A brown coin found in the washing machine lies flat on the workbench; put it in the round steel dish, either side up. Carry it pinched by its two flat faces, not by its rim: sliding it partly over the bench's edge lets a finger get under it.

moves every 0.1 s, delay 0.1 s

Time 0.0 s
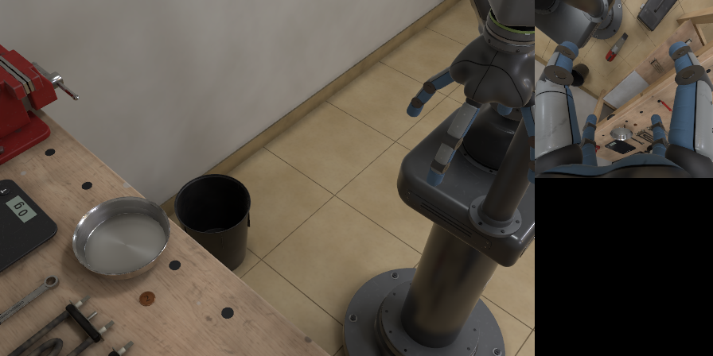C548 R564627376500600500432500427150t500414647i586500647m500586647r414500647e571588464

hold
Ri503500499r497500499
Ri511500495r489500495
Ri517500491r483500491
Ri521500487r479500487
Ri517500489r483500489
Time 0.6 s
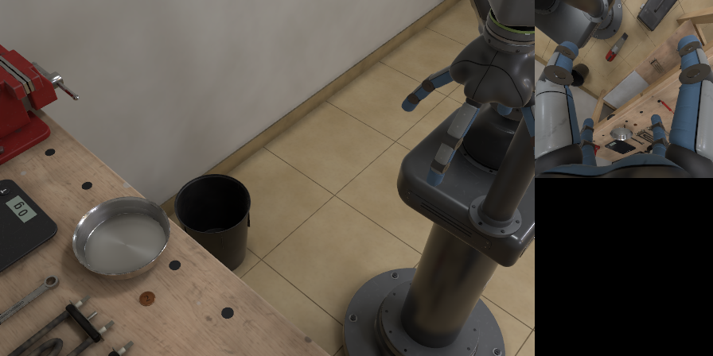C548 R564627376500600500432500427150t500414647i601500639m500586647r399500639e571588464

Ri512500492r488500492
Ri508500494r492500494
hold
Rt500501500
R499500500t500506500m500494500
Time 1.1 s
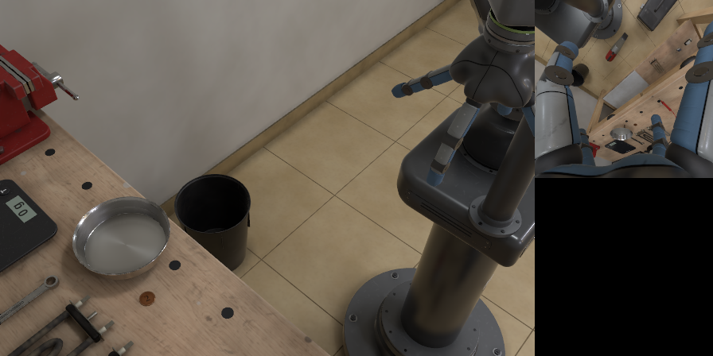C548 R564627376500600500432500427150t500414647i614500629m500586647r386500629e571588464

R498501499t500511500m500489500
R493502497499501500500t500512500m500489500
R486504493497502501500t500509500m500490500
R475507489496503501500t500507500m500489500
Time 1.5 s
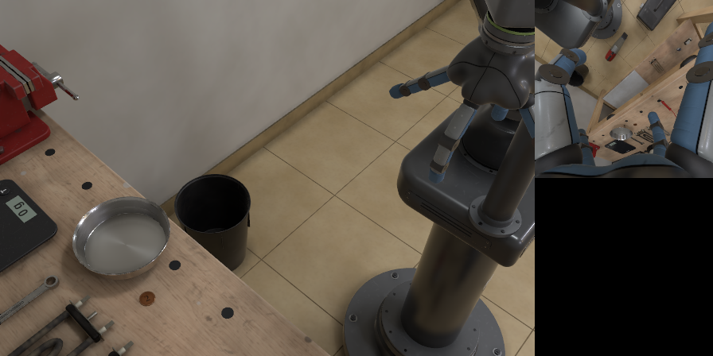C548 R563627375500600500431500427132t500426647i615500629m500574647r385500629e571588464

R465511484494503502500t500505500m500489500
R455514480492503502500t500505500m500489500e490505493
R448517476491503503500t500506500m500489500
R444518475490504503500t500507500m500489500
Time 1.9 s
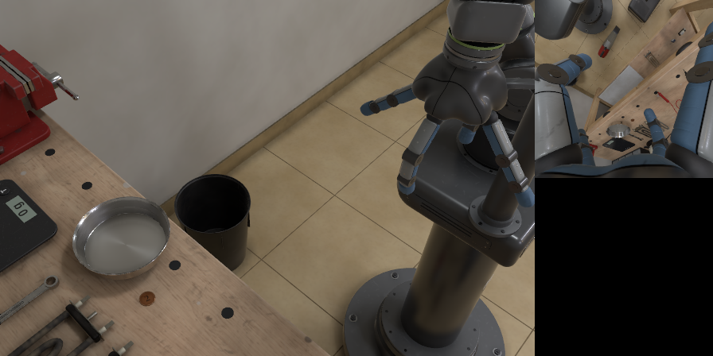C548 R551631369498600492429493430112t500433647i615500629m500562647r385500629e568590462

R443519473490504503500t500508500m500489500
R442520473490504503500t500508500m500489500
R442521473490503503500t500508500m500488500
R442523474489503503500t500508500m500488500
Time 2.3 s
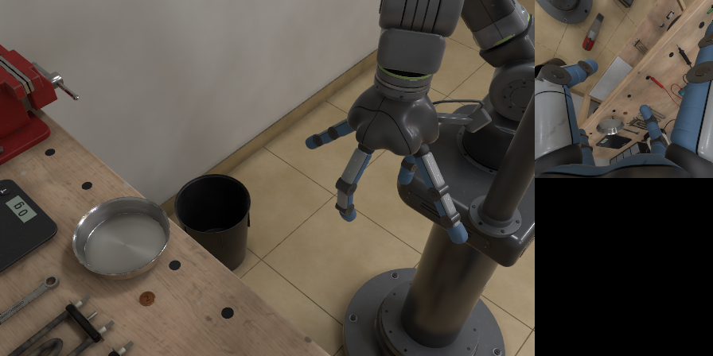C548 R531637360495598482426484435090t500443647i615500629m500549647r385500629e562594458

R442524474489503503500t500507500m500487500
R442525474489504503500t500510500m500487500
R443525474489504503500t500512500m500487500e478522485
R444527474489504503500t500513499m500487499
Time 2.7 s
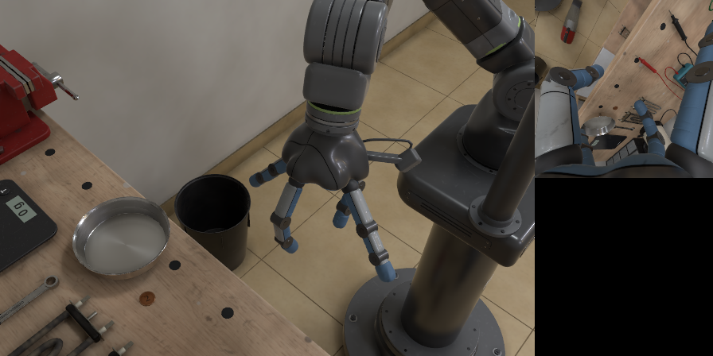C548 R509646350490595469424473441060t500456647i615500629m500532647r385500629e551603452

R445528474489504503500t500513499m500488499
R446531475489503502500t500513500m500494500
R447533476489503502500t500512500m500495500
R450535477490503502500t500512500
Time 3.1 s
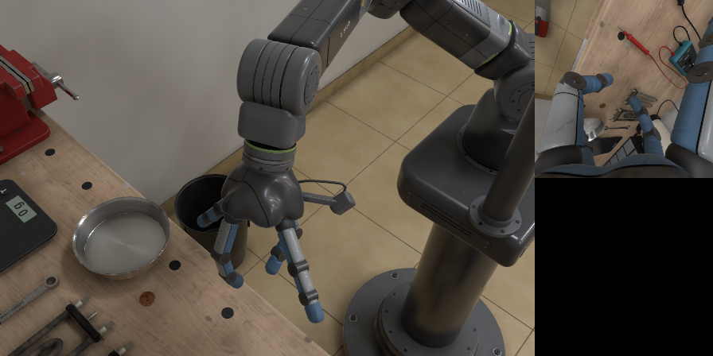C548 R493655342487590459423465447036t500470647i615500629m500522647r385500629e546610448

R454536479490504502500t500503499i499500500m500492498r501500500
R461536482491504502500t500509495i497500503m500483492r503500503
R469534486492503501500t500501500i500500499m500500499r500500499
R478529489494502501500t500506499i499500501m500496498r501500501
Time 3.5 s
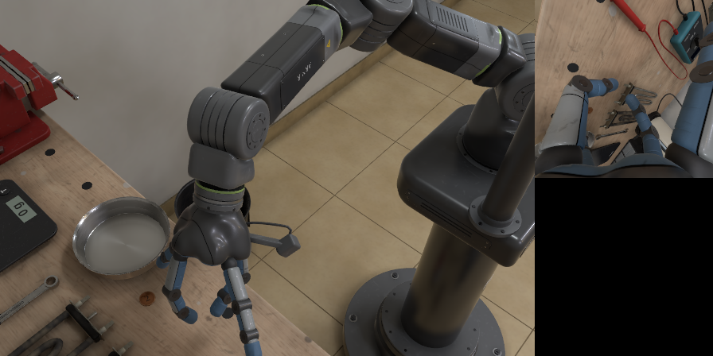C548 R476668334484585449421458455014t500481644i614500630m500511642r386500630e538624441

R485523493495502500500t500508497i496500503m500493496r504500503
R491515496t500498502i503500498m500506503r497500498
R495509498498501500500t500496503i503500498m500509504r497500498
Ri503500498r497500498
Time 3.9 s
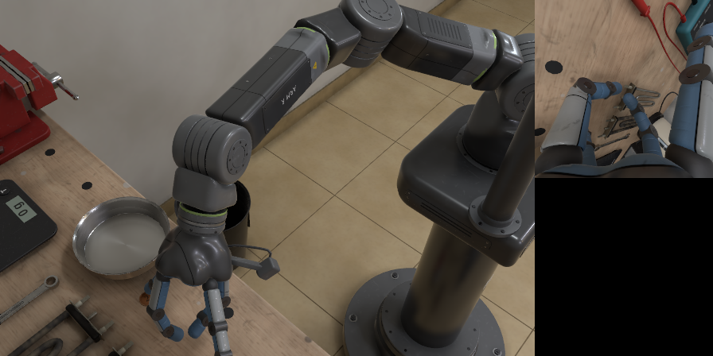C548 R472674332483582446421456458013t500483645i609500634m500512643r391500634e536628441

Ri504500496r496500496
hold
Ri504500497r496500497
hold
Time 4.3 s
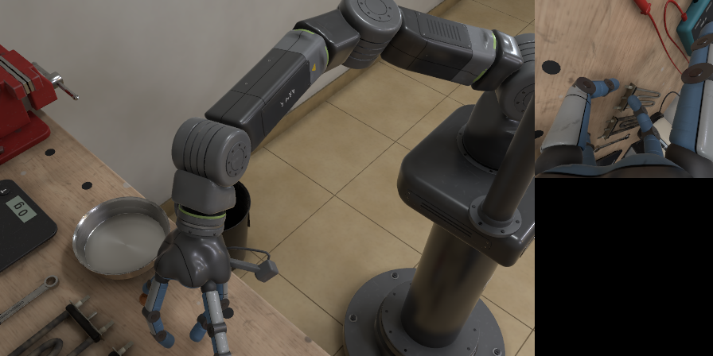C548 R472675332482582446421456459024t500480647i612500632m500520646r388500632e536629441

hold
R499504499i501500499r499500499
R498508498500501500500
R497512498
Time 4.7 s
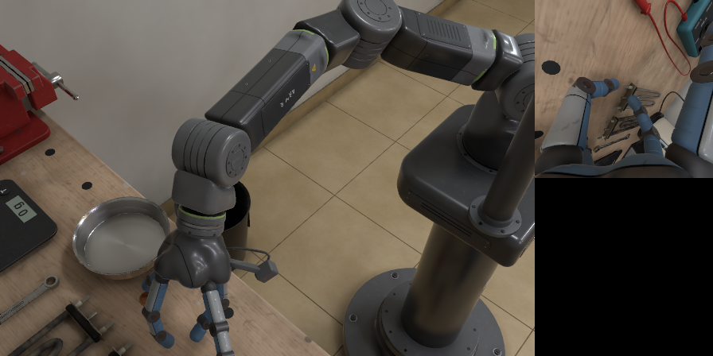C548 R472675332482582446421456459024t500480647i615500629m500520646r385500629e536629441

R498512498
R498510499
R499507499
hold
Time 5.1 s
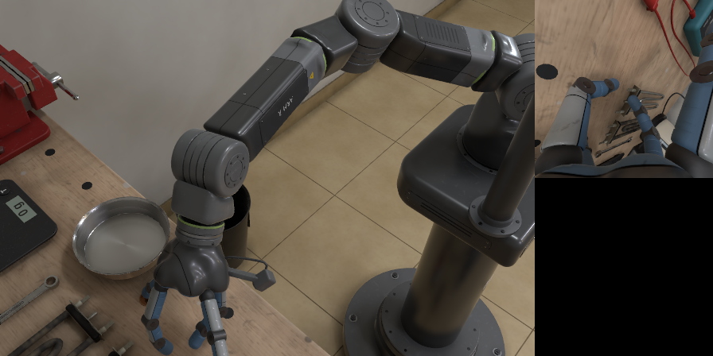C548 R471679331482582446420456459024t500480647i615500629m500520646r385500629e535631440

hold
R500502500499500500500
hold
hold
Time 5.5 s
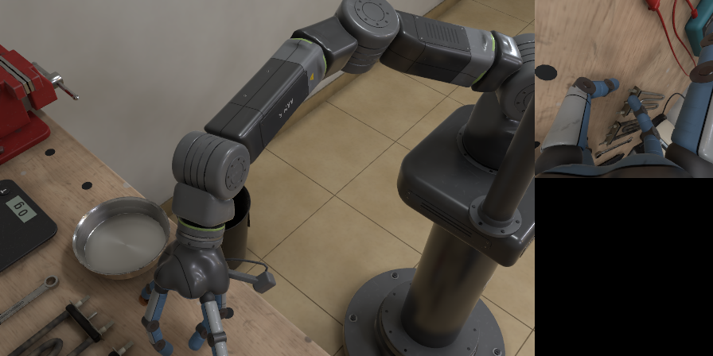C548 R471679331482582446420455459024t500480647i615500629m500520646r385501629e535630440

hold
R502501502r501499501
R505502505
R511501512
R516501518r502498501
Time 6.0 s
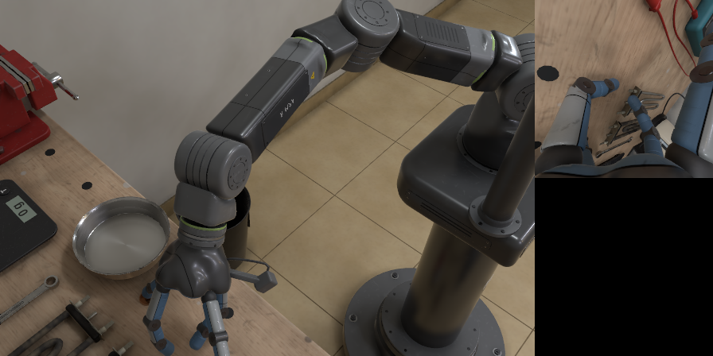C548 R472680332481582446421455459024t500480647i615500629m500520646r384501628e536630441

R521501523
R523501525r502497501e508484534
R523502524r501497501e509485532
R521502522r499497500
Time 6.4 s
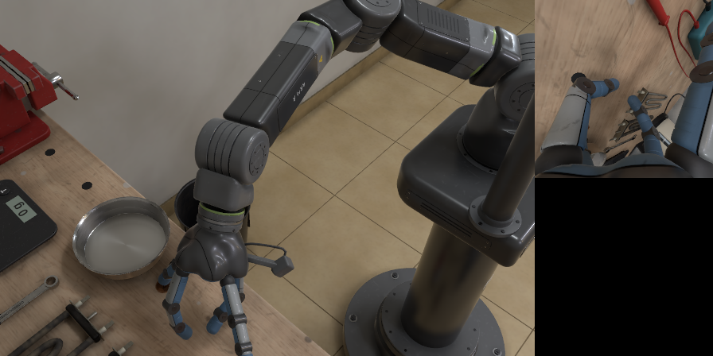C548 R478679338481582446421454459024t500480647i615500629m500520646r386501629e537626451

R515501516
R509501510r502498502
R504501504r503498502
Rr502498502
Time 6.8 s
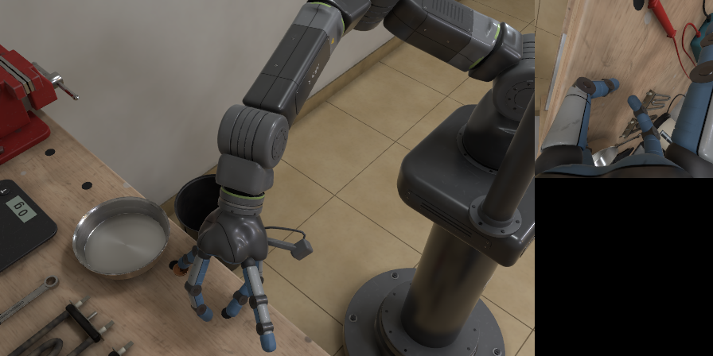C548 R484680345481582446421455459024t500480647i615500629m500520646r384500628e540622459

Rr503498502
Rr503498503
hold
Rr503498503
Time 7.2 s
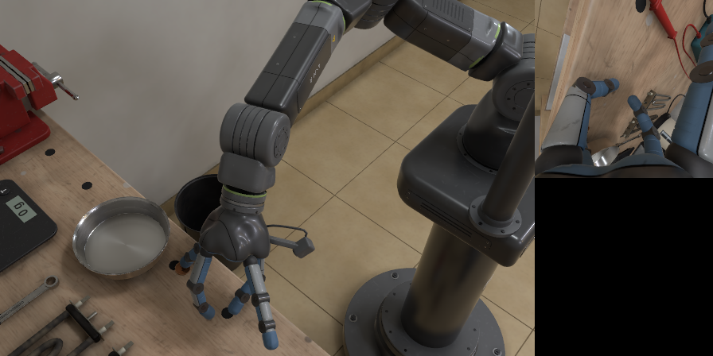C548 R484680345481582446421455459024t500480647i615500629m500520646r385500628e540622459

hold
hold
Rr502498501
Rr501498501
R500501499499500499500r503498502
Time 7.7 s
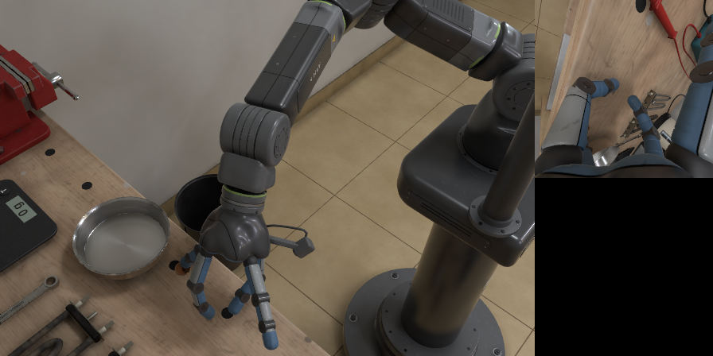C548 R484680345481582446421455459024t500480647i615500629m500520646r385500629e540622459

Rr503498503
Rr504498503
hold
hold
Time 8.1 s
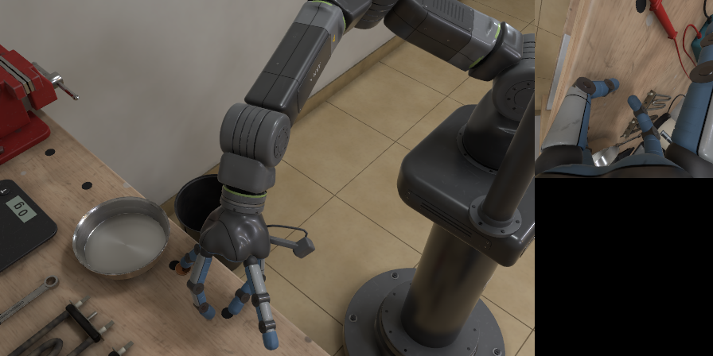C548 R484680345481582446421455459024t500480647i615500629m500520646r385500629e540622459

hold
Rr505498504
hold
R500501500
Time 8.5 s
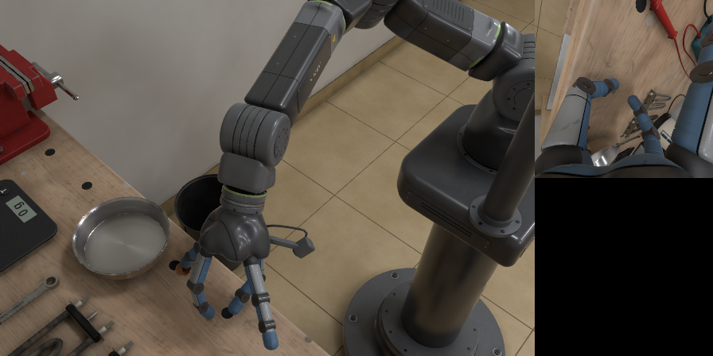C548 R484680345481582446421455459024t500480647i615500629m500520646r386500629e540622459

R502501502r505498504
R506501505r505498505
R511501509
R514502513r503498503
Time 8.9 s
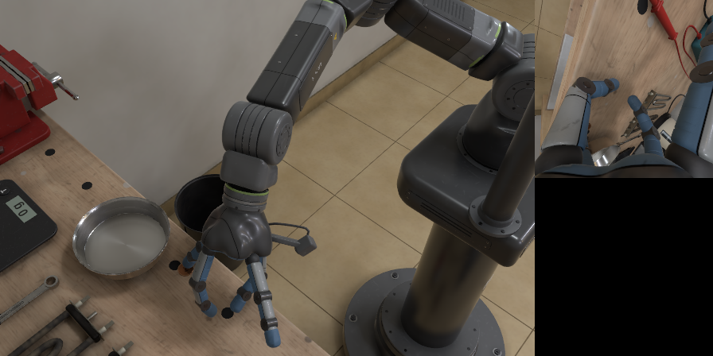C548 R486680347481582446421455459024t500480647i615500629m500520646r388500631e541621461

R515502515r502498502
R514502514r503498502
R511502510r501497501
R507500506
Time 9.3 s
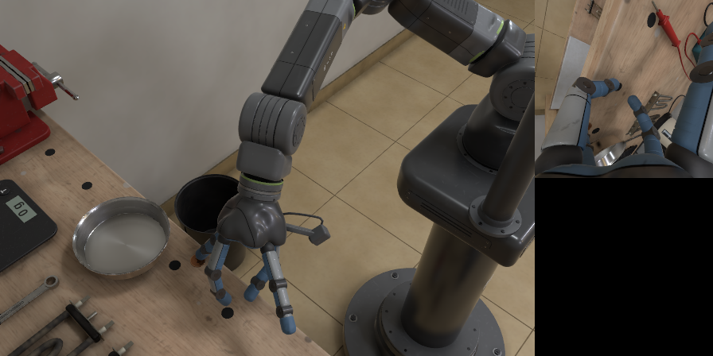C548 R490680351481582446421455459024t500480647i615500629m500520646r389501633e544618466

R503496503r499497499
R501493503499500499500
R502493506499500501500r499498499
R504494515499499505500r496500496
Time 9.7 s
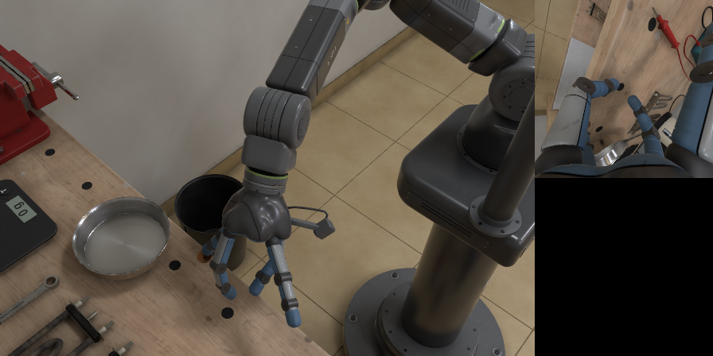C548 R491678353481582446421455459024t500480647i615500629m500520646r390498634e545618468

R505495530499498511500r496501497
R502497545499497516500r496502496
R496503555499497519500
R488512556500497521500r497501497e533489542
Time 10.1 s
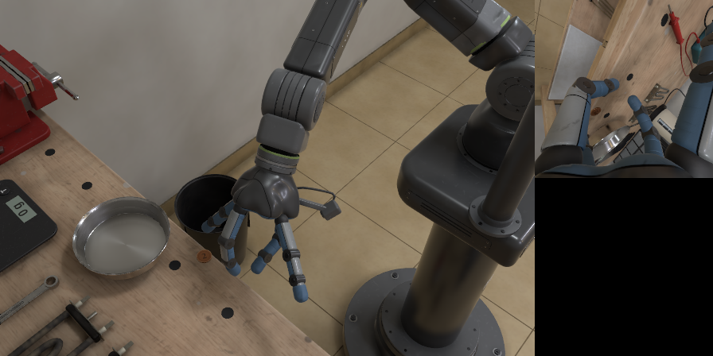C548 R492677363472578445428444458024t500480647i615500629m500520646r388499631e550615476

R478523549501497522500e526491528
R471529535502497521500e514490508
R468529514502497519500e500491489
R472523498501498515500e490494479
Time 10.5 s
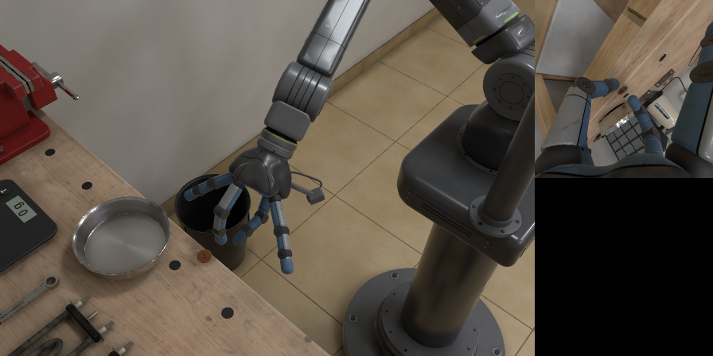C548 R484684378455570444446429455024t500480647i615500629m500520646r386500629e559612487

R480514491501499511500
R488506492
hold
R498500498500500501500
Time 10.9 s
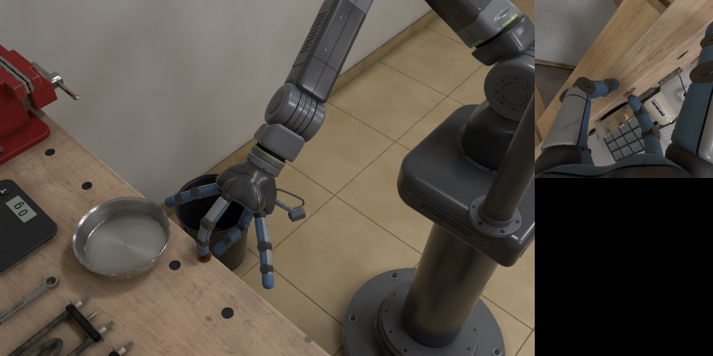C548 R477689376448564444456423454024t500480647i615500629m500520646r385500629e556610481

hold
hold
hold
R500503499501500500500
R501506497
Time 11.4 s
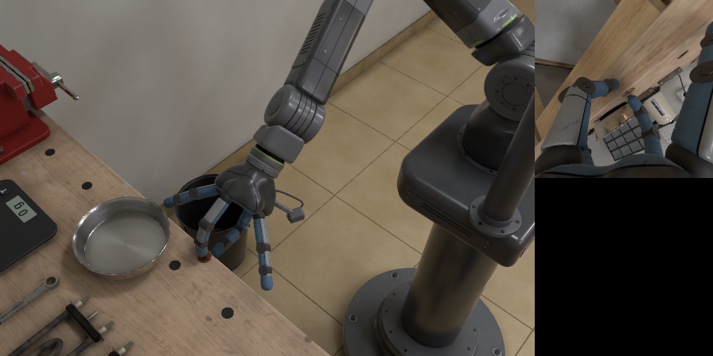C548 R477688376447564444456423454024t500480647i615500629m500520646r385500629e555611481

R501507497
R501505498
R501503500
R501502501
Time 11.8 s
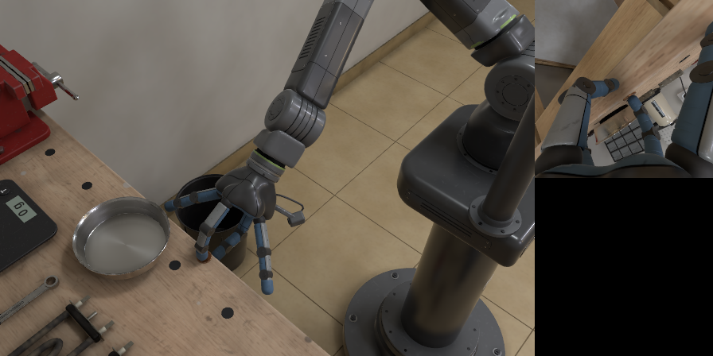C548 R477690375447564444456423453026t500480647i615500629m500521647r385500629e554612480

R502502502
R503501503m500497499
R503501503
R502500503m500495499
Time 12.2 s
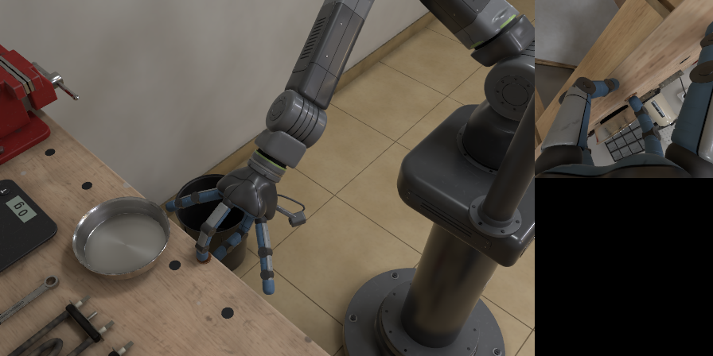C548 R478690376447564444456423453027t500480647i615500629m500523647r385500629e555612481

R502498502
R501495501m500495498
R499495498m500495498
R497496496
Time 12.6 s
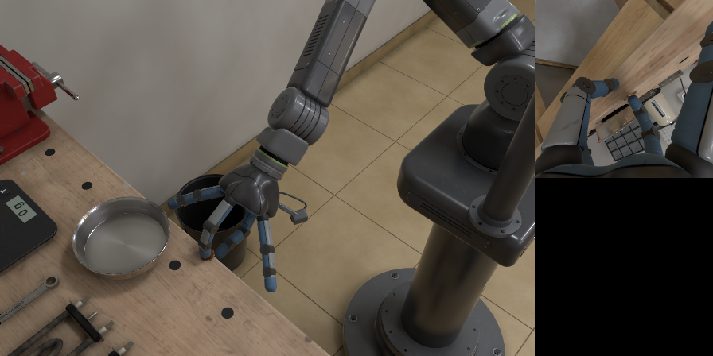C548 R478690376447564444456423453024t500480647i615500629m500519646r385500629e556610481

R497500496m500501500
R498504498m500502501
R499505500
R499505500
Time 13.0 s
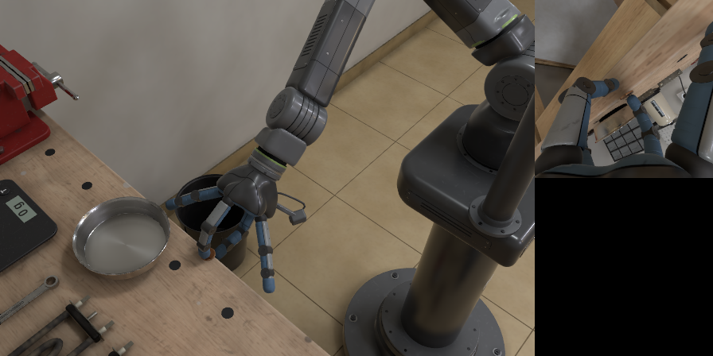C548 R477690375448564444456424453023t500480647i615500629m500519646r385500629e555611480

R500503501m500501500
hold
R501502501499500501500
R502502502498500502500m500498499
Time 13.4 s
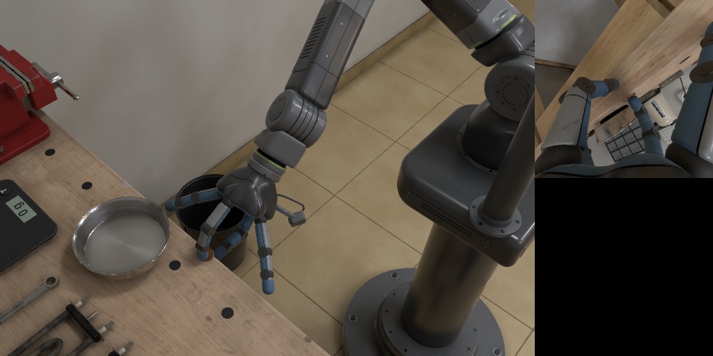C548 R477690375447564444456423453027t500480647i615500629m500522647r385500629e555611480

R502502502498500502500m500497499
R502501502498500502500m500496499
R501501501498500502500
Rm500495499
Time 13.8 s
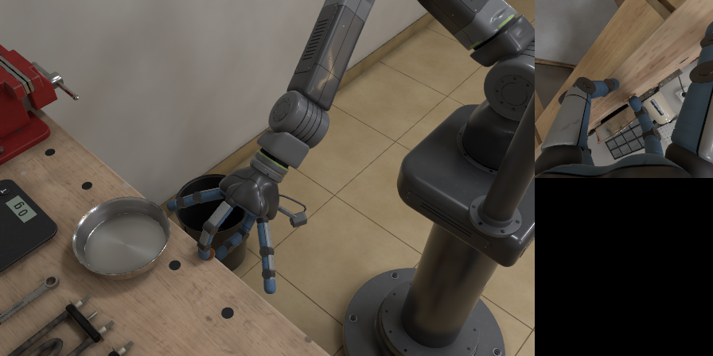C548 R478691376446562443458421455027t500480647i615500629m500523647r385500629e554614484

hold
R501501500m500494498
hold
hold
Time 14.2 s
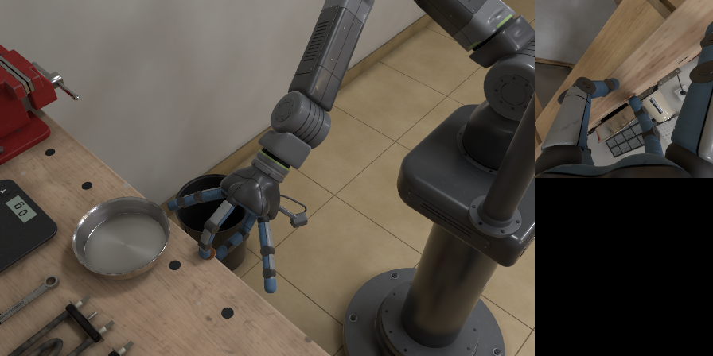C548 R478691376445560442459420456026t500480647i615500629m500522647r385500629e554617485

Rm500494498
hold
R500501501t500506500m500498499
R501502502
R502502502t500506500m500499500
R502501502t500506499
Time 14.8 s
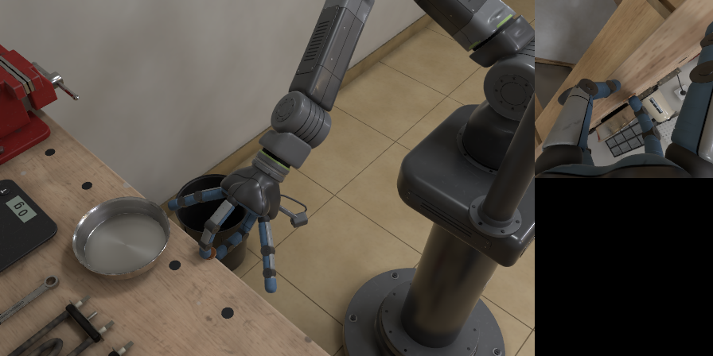C548 R478691376445560442459420456022t500485647i615500629m500522647r385500629e554617486

R502501502t500506499m500498499
Rt500506500
R501500502t500504500
Rt500505500
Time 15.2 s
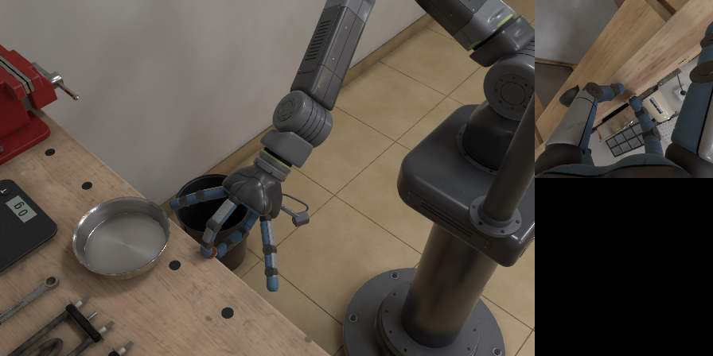C548 R479691377445560442459420456016t500491647i615500629m500524647r385500629e555617486

R501499501t500501499m500495498r500500501
Rt500502498i496500504m500493497r504500504
Ri494500505m500493498r506500505
R500499500i494500505m500494498
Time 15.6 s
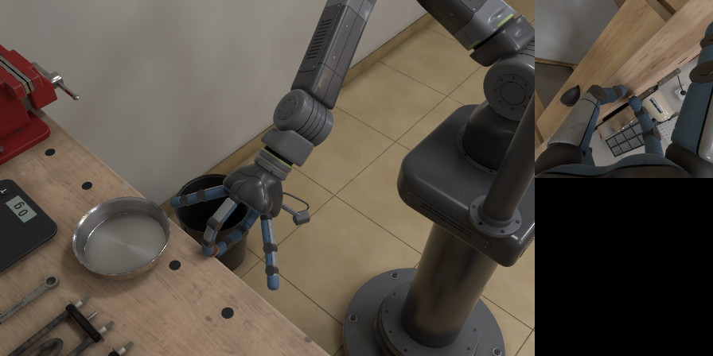C548 R479691377445560442459420456010t500495645i613500631m500521646r387500630e555616487

R499499499t500501500
R499499499i496500503r504500503
R499498499i496500503r505500504
R499498499r505500504e500501500
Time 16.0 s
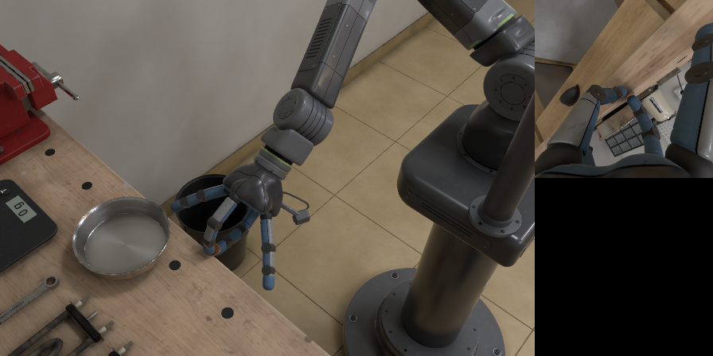C548 R479690377445560442459420456007t500496645i608500635m500518645r392500634e555616486

R499497499i497500502r503500502
R499497499r501500500
R500497500
R500497500i499500501r501500500
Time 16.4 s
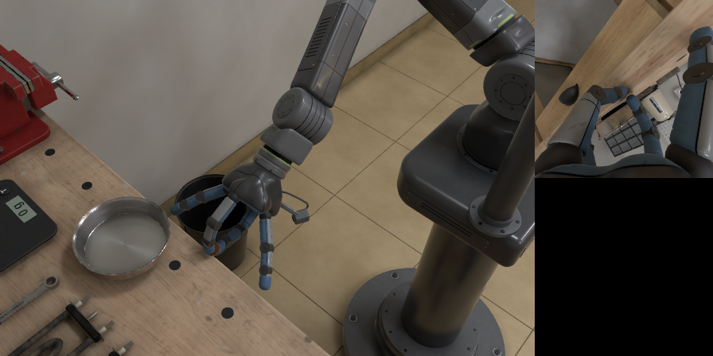C548 R479689377445561442459420456005t500496645i604500637m500516645r397500638e555615486

R500497500
R500497500t500500502i511500491m500499502r489500492
R500496500i511500491
R501496500
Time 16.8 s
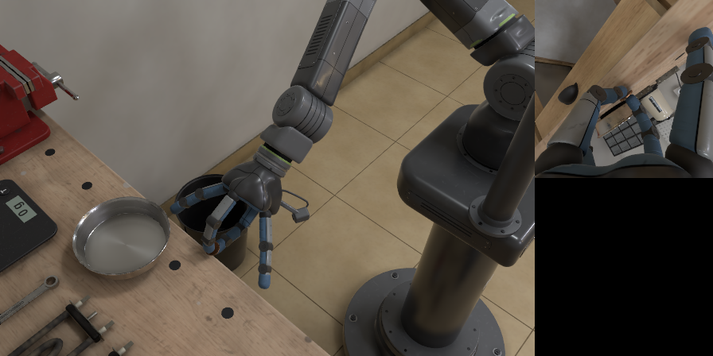C548 R479688377445560442459420456004t500495646i608500635m500516646r391500634e556614486

R501497501m500496501
R501497501m500495500
Rm500495500
Rm500494500
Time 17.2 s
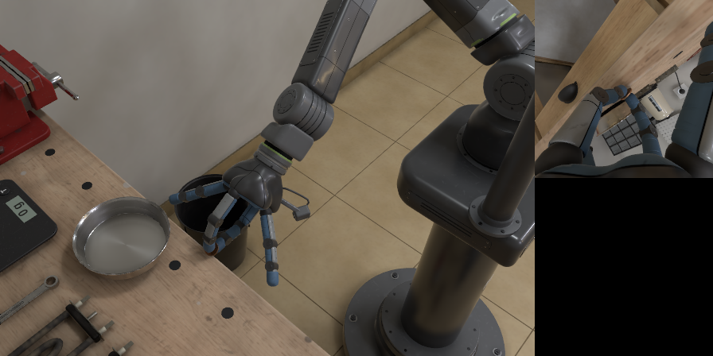C548 R479687377445560442459420456002t500495647i614500629m500513647r386500630e557613485

Rt500503498m500497498
Rt500506497i496500504m500494496r502500502
Ri494500505r504500504
R500499500t500506498i494500505m500493497r506500505
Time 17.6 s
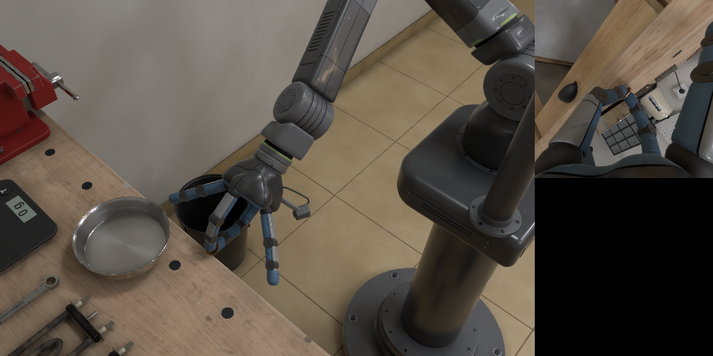C548 R479687377445560442459420456000t500496647i614500630m500511647r386500630e557613485

Ri494500504r506500504
Ri494500505r505500504
R500499500i493500505m500492496r505500504
Ri494500504r506500504
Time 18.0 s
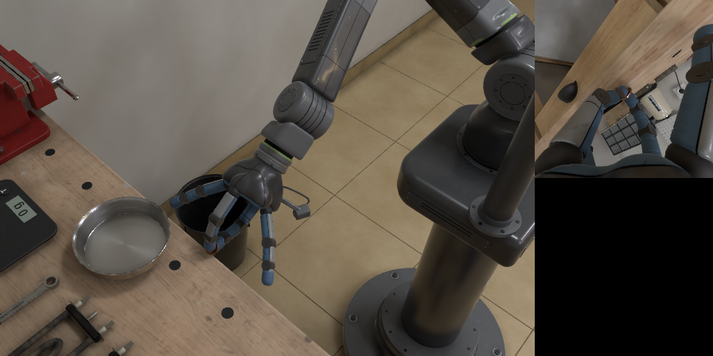C548 R479687377445560442459420456000t500497647i607500636m500512647r393500635e557612485

Ri499500501r502500502
Ri499500501
Rr501500500
Ri501500499r501500500
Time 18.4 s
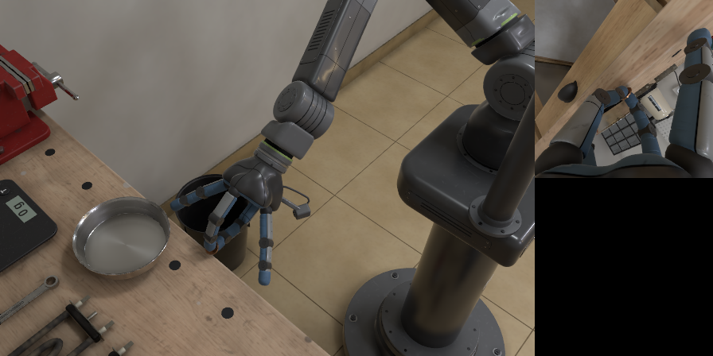C548 R479686377445560442459420456000t500497647i603500639m500512647r396500638e557612485

R500499500
R500498500r503500502
R500496500i499500500
R500495500
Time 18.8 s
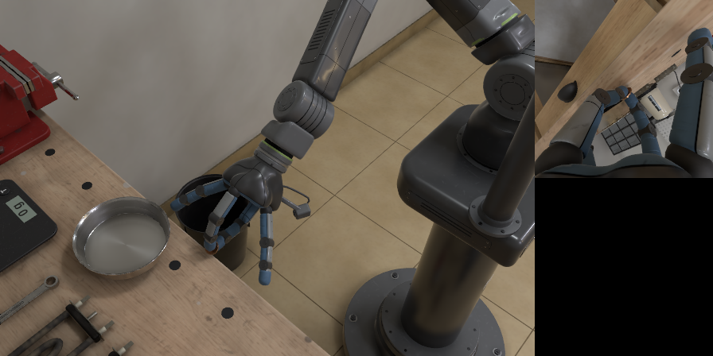C548 R479686377445560442459420456000t500497647i603500638m500512647r398500639e557612485

R499492500i497500502
R498489499500500499500i496500502
R493483496502502497500e505482484
R486477491503503496500e498491485
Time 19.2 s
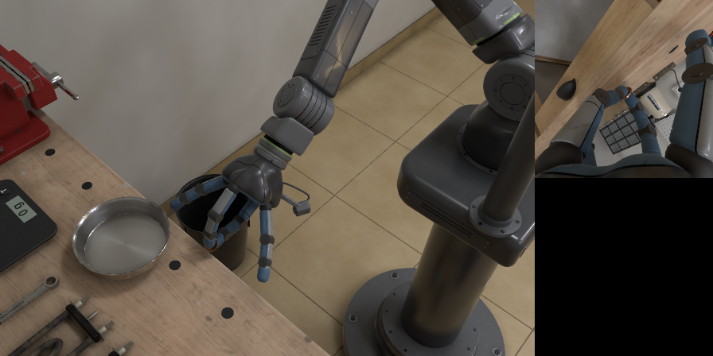C548 R479684377445561442459420456000t500497647i601500640m500512647r401500641e559608483

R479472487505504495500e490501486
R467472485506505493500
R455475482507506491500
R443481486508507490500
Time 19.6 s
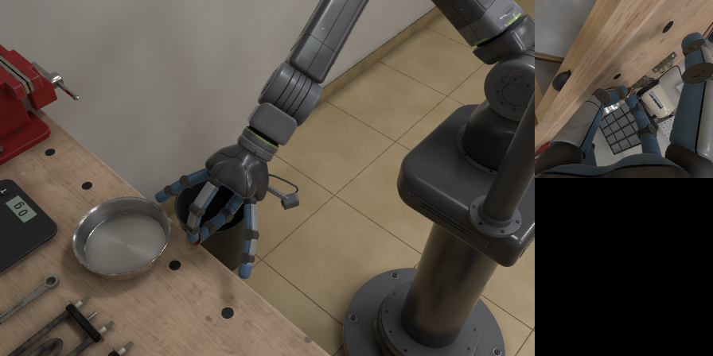C548 R470674373447567449451426454000t500497647i598500641m500511647r401500641e553609476

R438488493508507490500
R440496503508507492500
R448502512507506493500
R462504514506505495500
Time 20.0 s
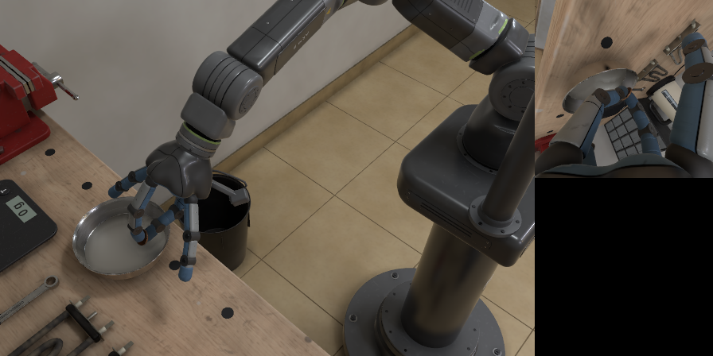C548 R450671371452578460440437451000t500497647i598500641m500511647r401500641e542619462

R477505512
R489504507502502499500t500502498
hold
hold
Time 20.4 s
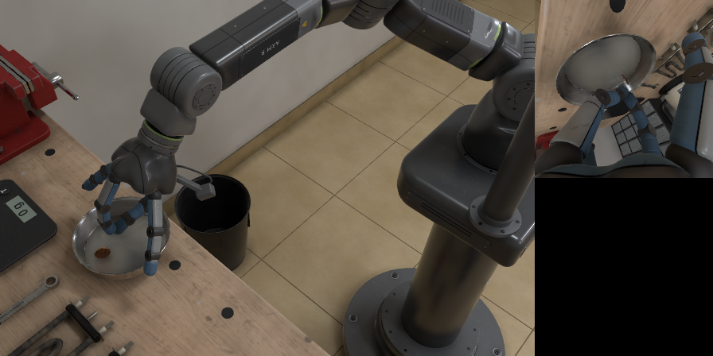C548 R442672375453581465436442451000t500498647i598500641m500510646r401500641e540622458

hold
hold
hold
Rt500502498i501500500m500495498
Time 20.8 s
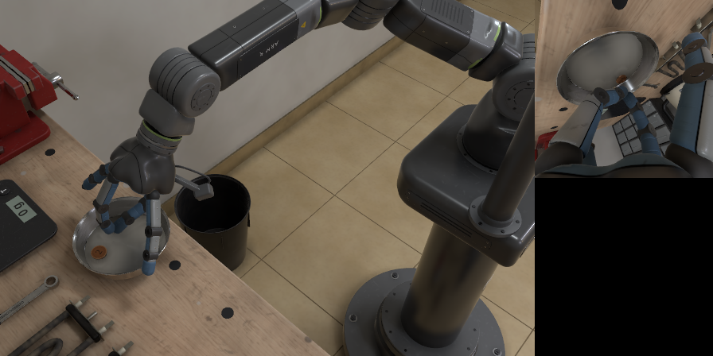C548 R442673375453581465435441451000t500497646i598500641m500510646r401500641e540622458

Ri503500499r498500499
R500498500t500501498i503500498m500497498r497500498
R501494500t500495500i507500496m500502499r493500495
R503486501t500487501i511500492m500509501r490500492
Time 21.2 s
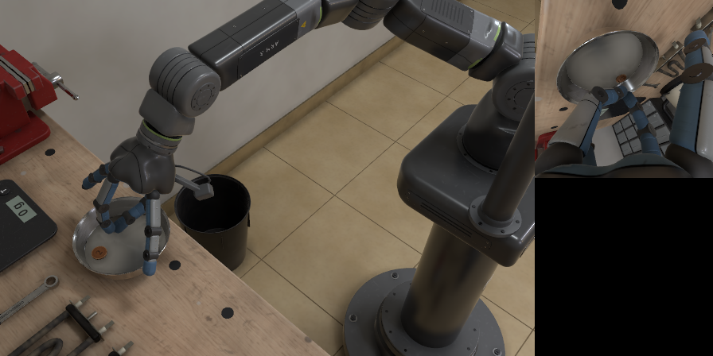C548 R442672375453581465436441451000t500495646i602500639m500509646r398500639e540622459

R505476504t500484501i512500490m500511501r488500491
R509467507i506500495r490500492
R513460510
R516457512i504500496r499500499
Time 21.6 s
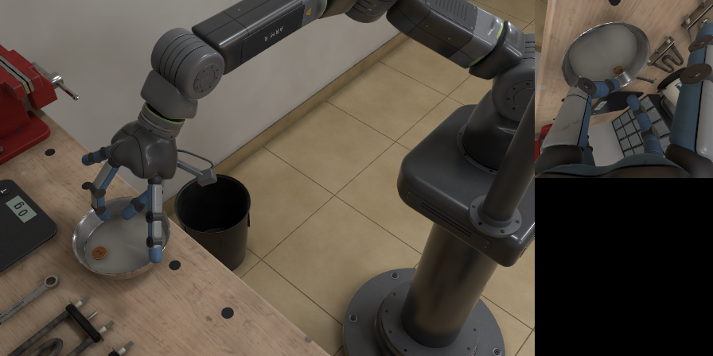C548 R444664377453581465436441451023t500480647i610500633m500519646r386500630e541619459

R518460514i504500496r498500498
R517467513
R514477510
R509485507
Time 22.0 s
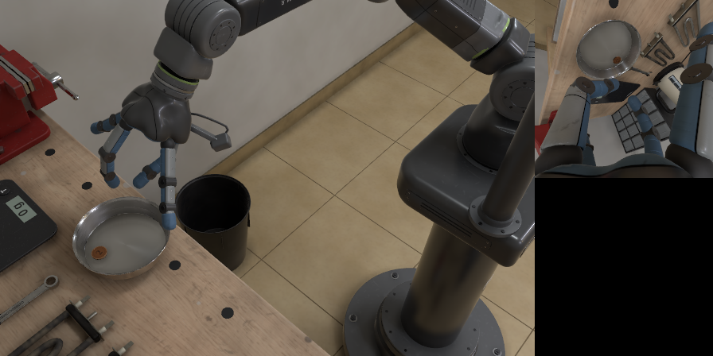C548 R450651381453581465436441451025t500479647i610500633m500520647r387500631e546613464

hold
R502497501
hold
hold
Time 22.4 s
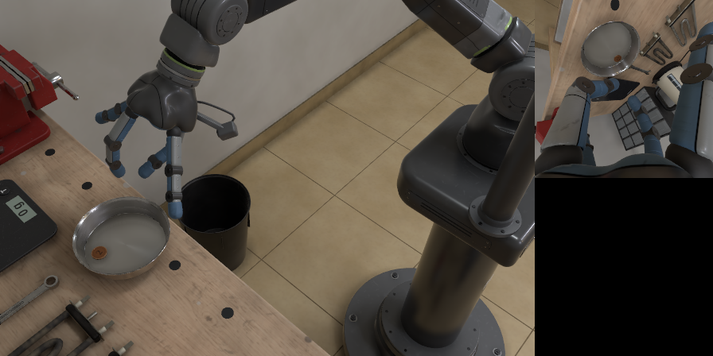C548 R452648382453581465436441451025t500479647i610500633m500520647r387500631e548611466

hold
hold
hold
hold
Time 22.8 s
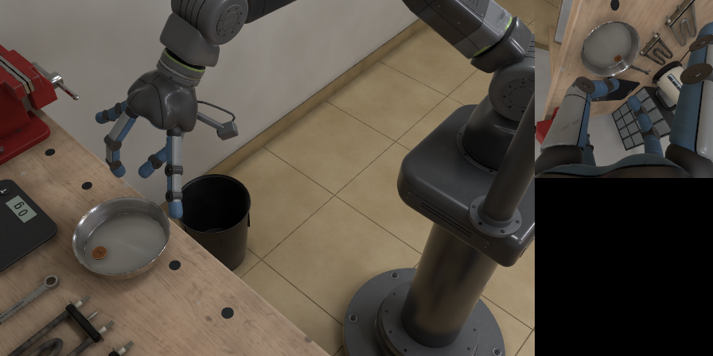C548 R452648382453581465436441451025t500479647i610500633m500520647r387500631e548611466

hold
hold
hold
hold
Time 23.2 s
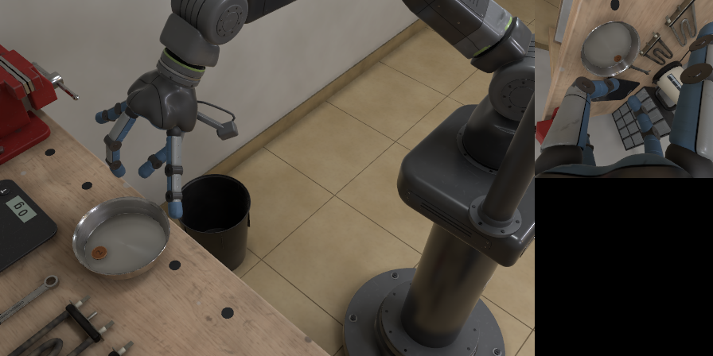C548 R452648382453581465436441451025t500479647i610500633m500520647r387500631e548611466

done
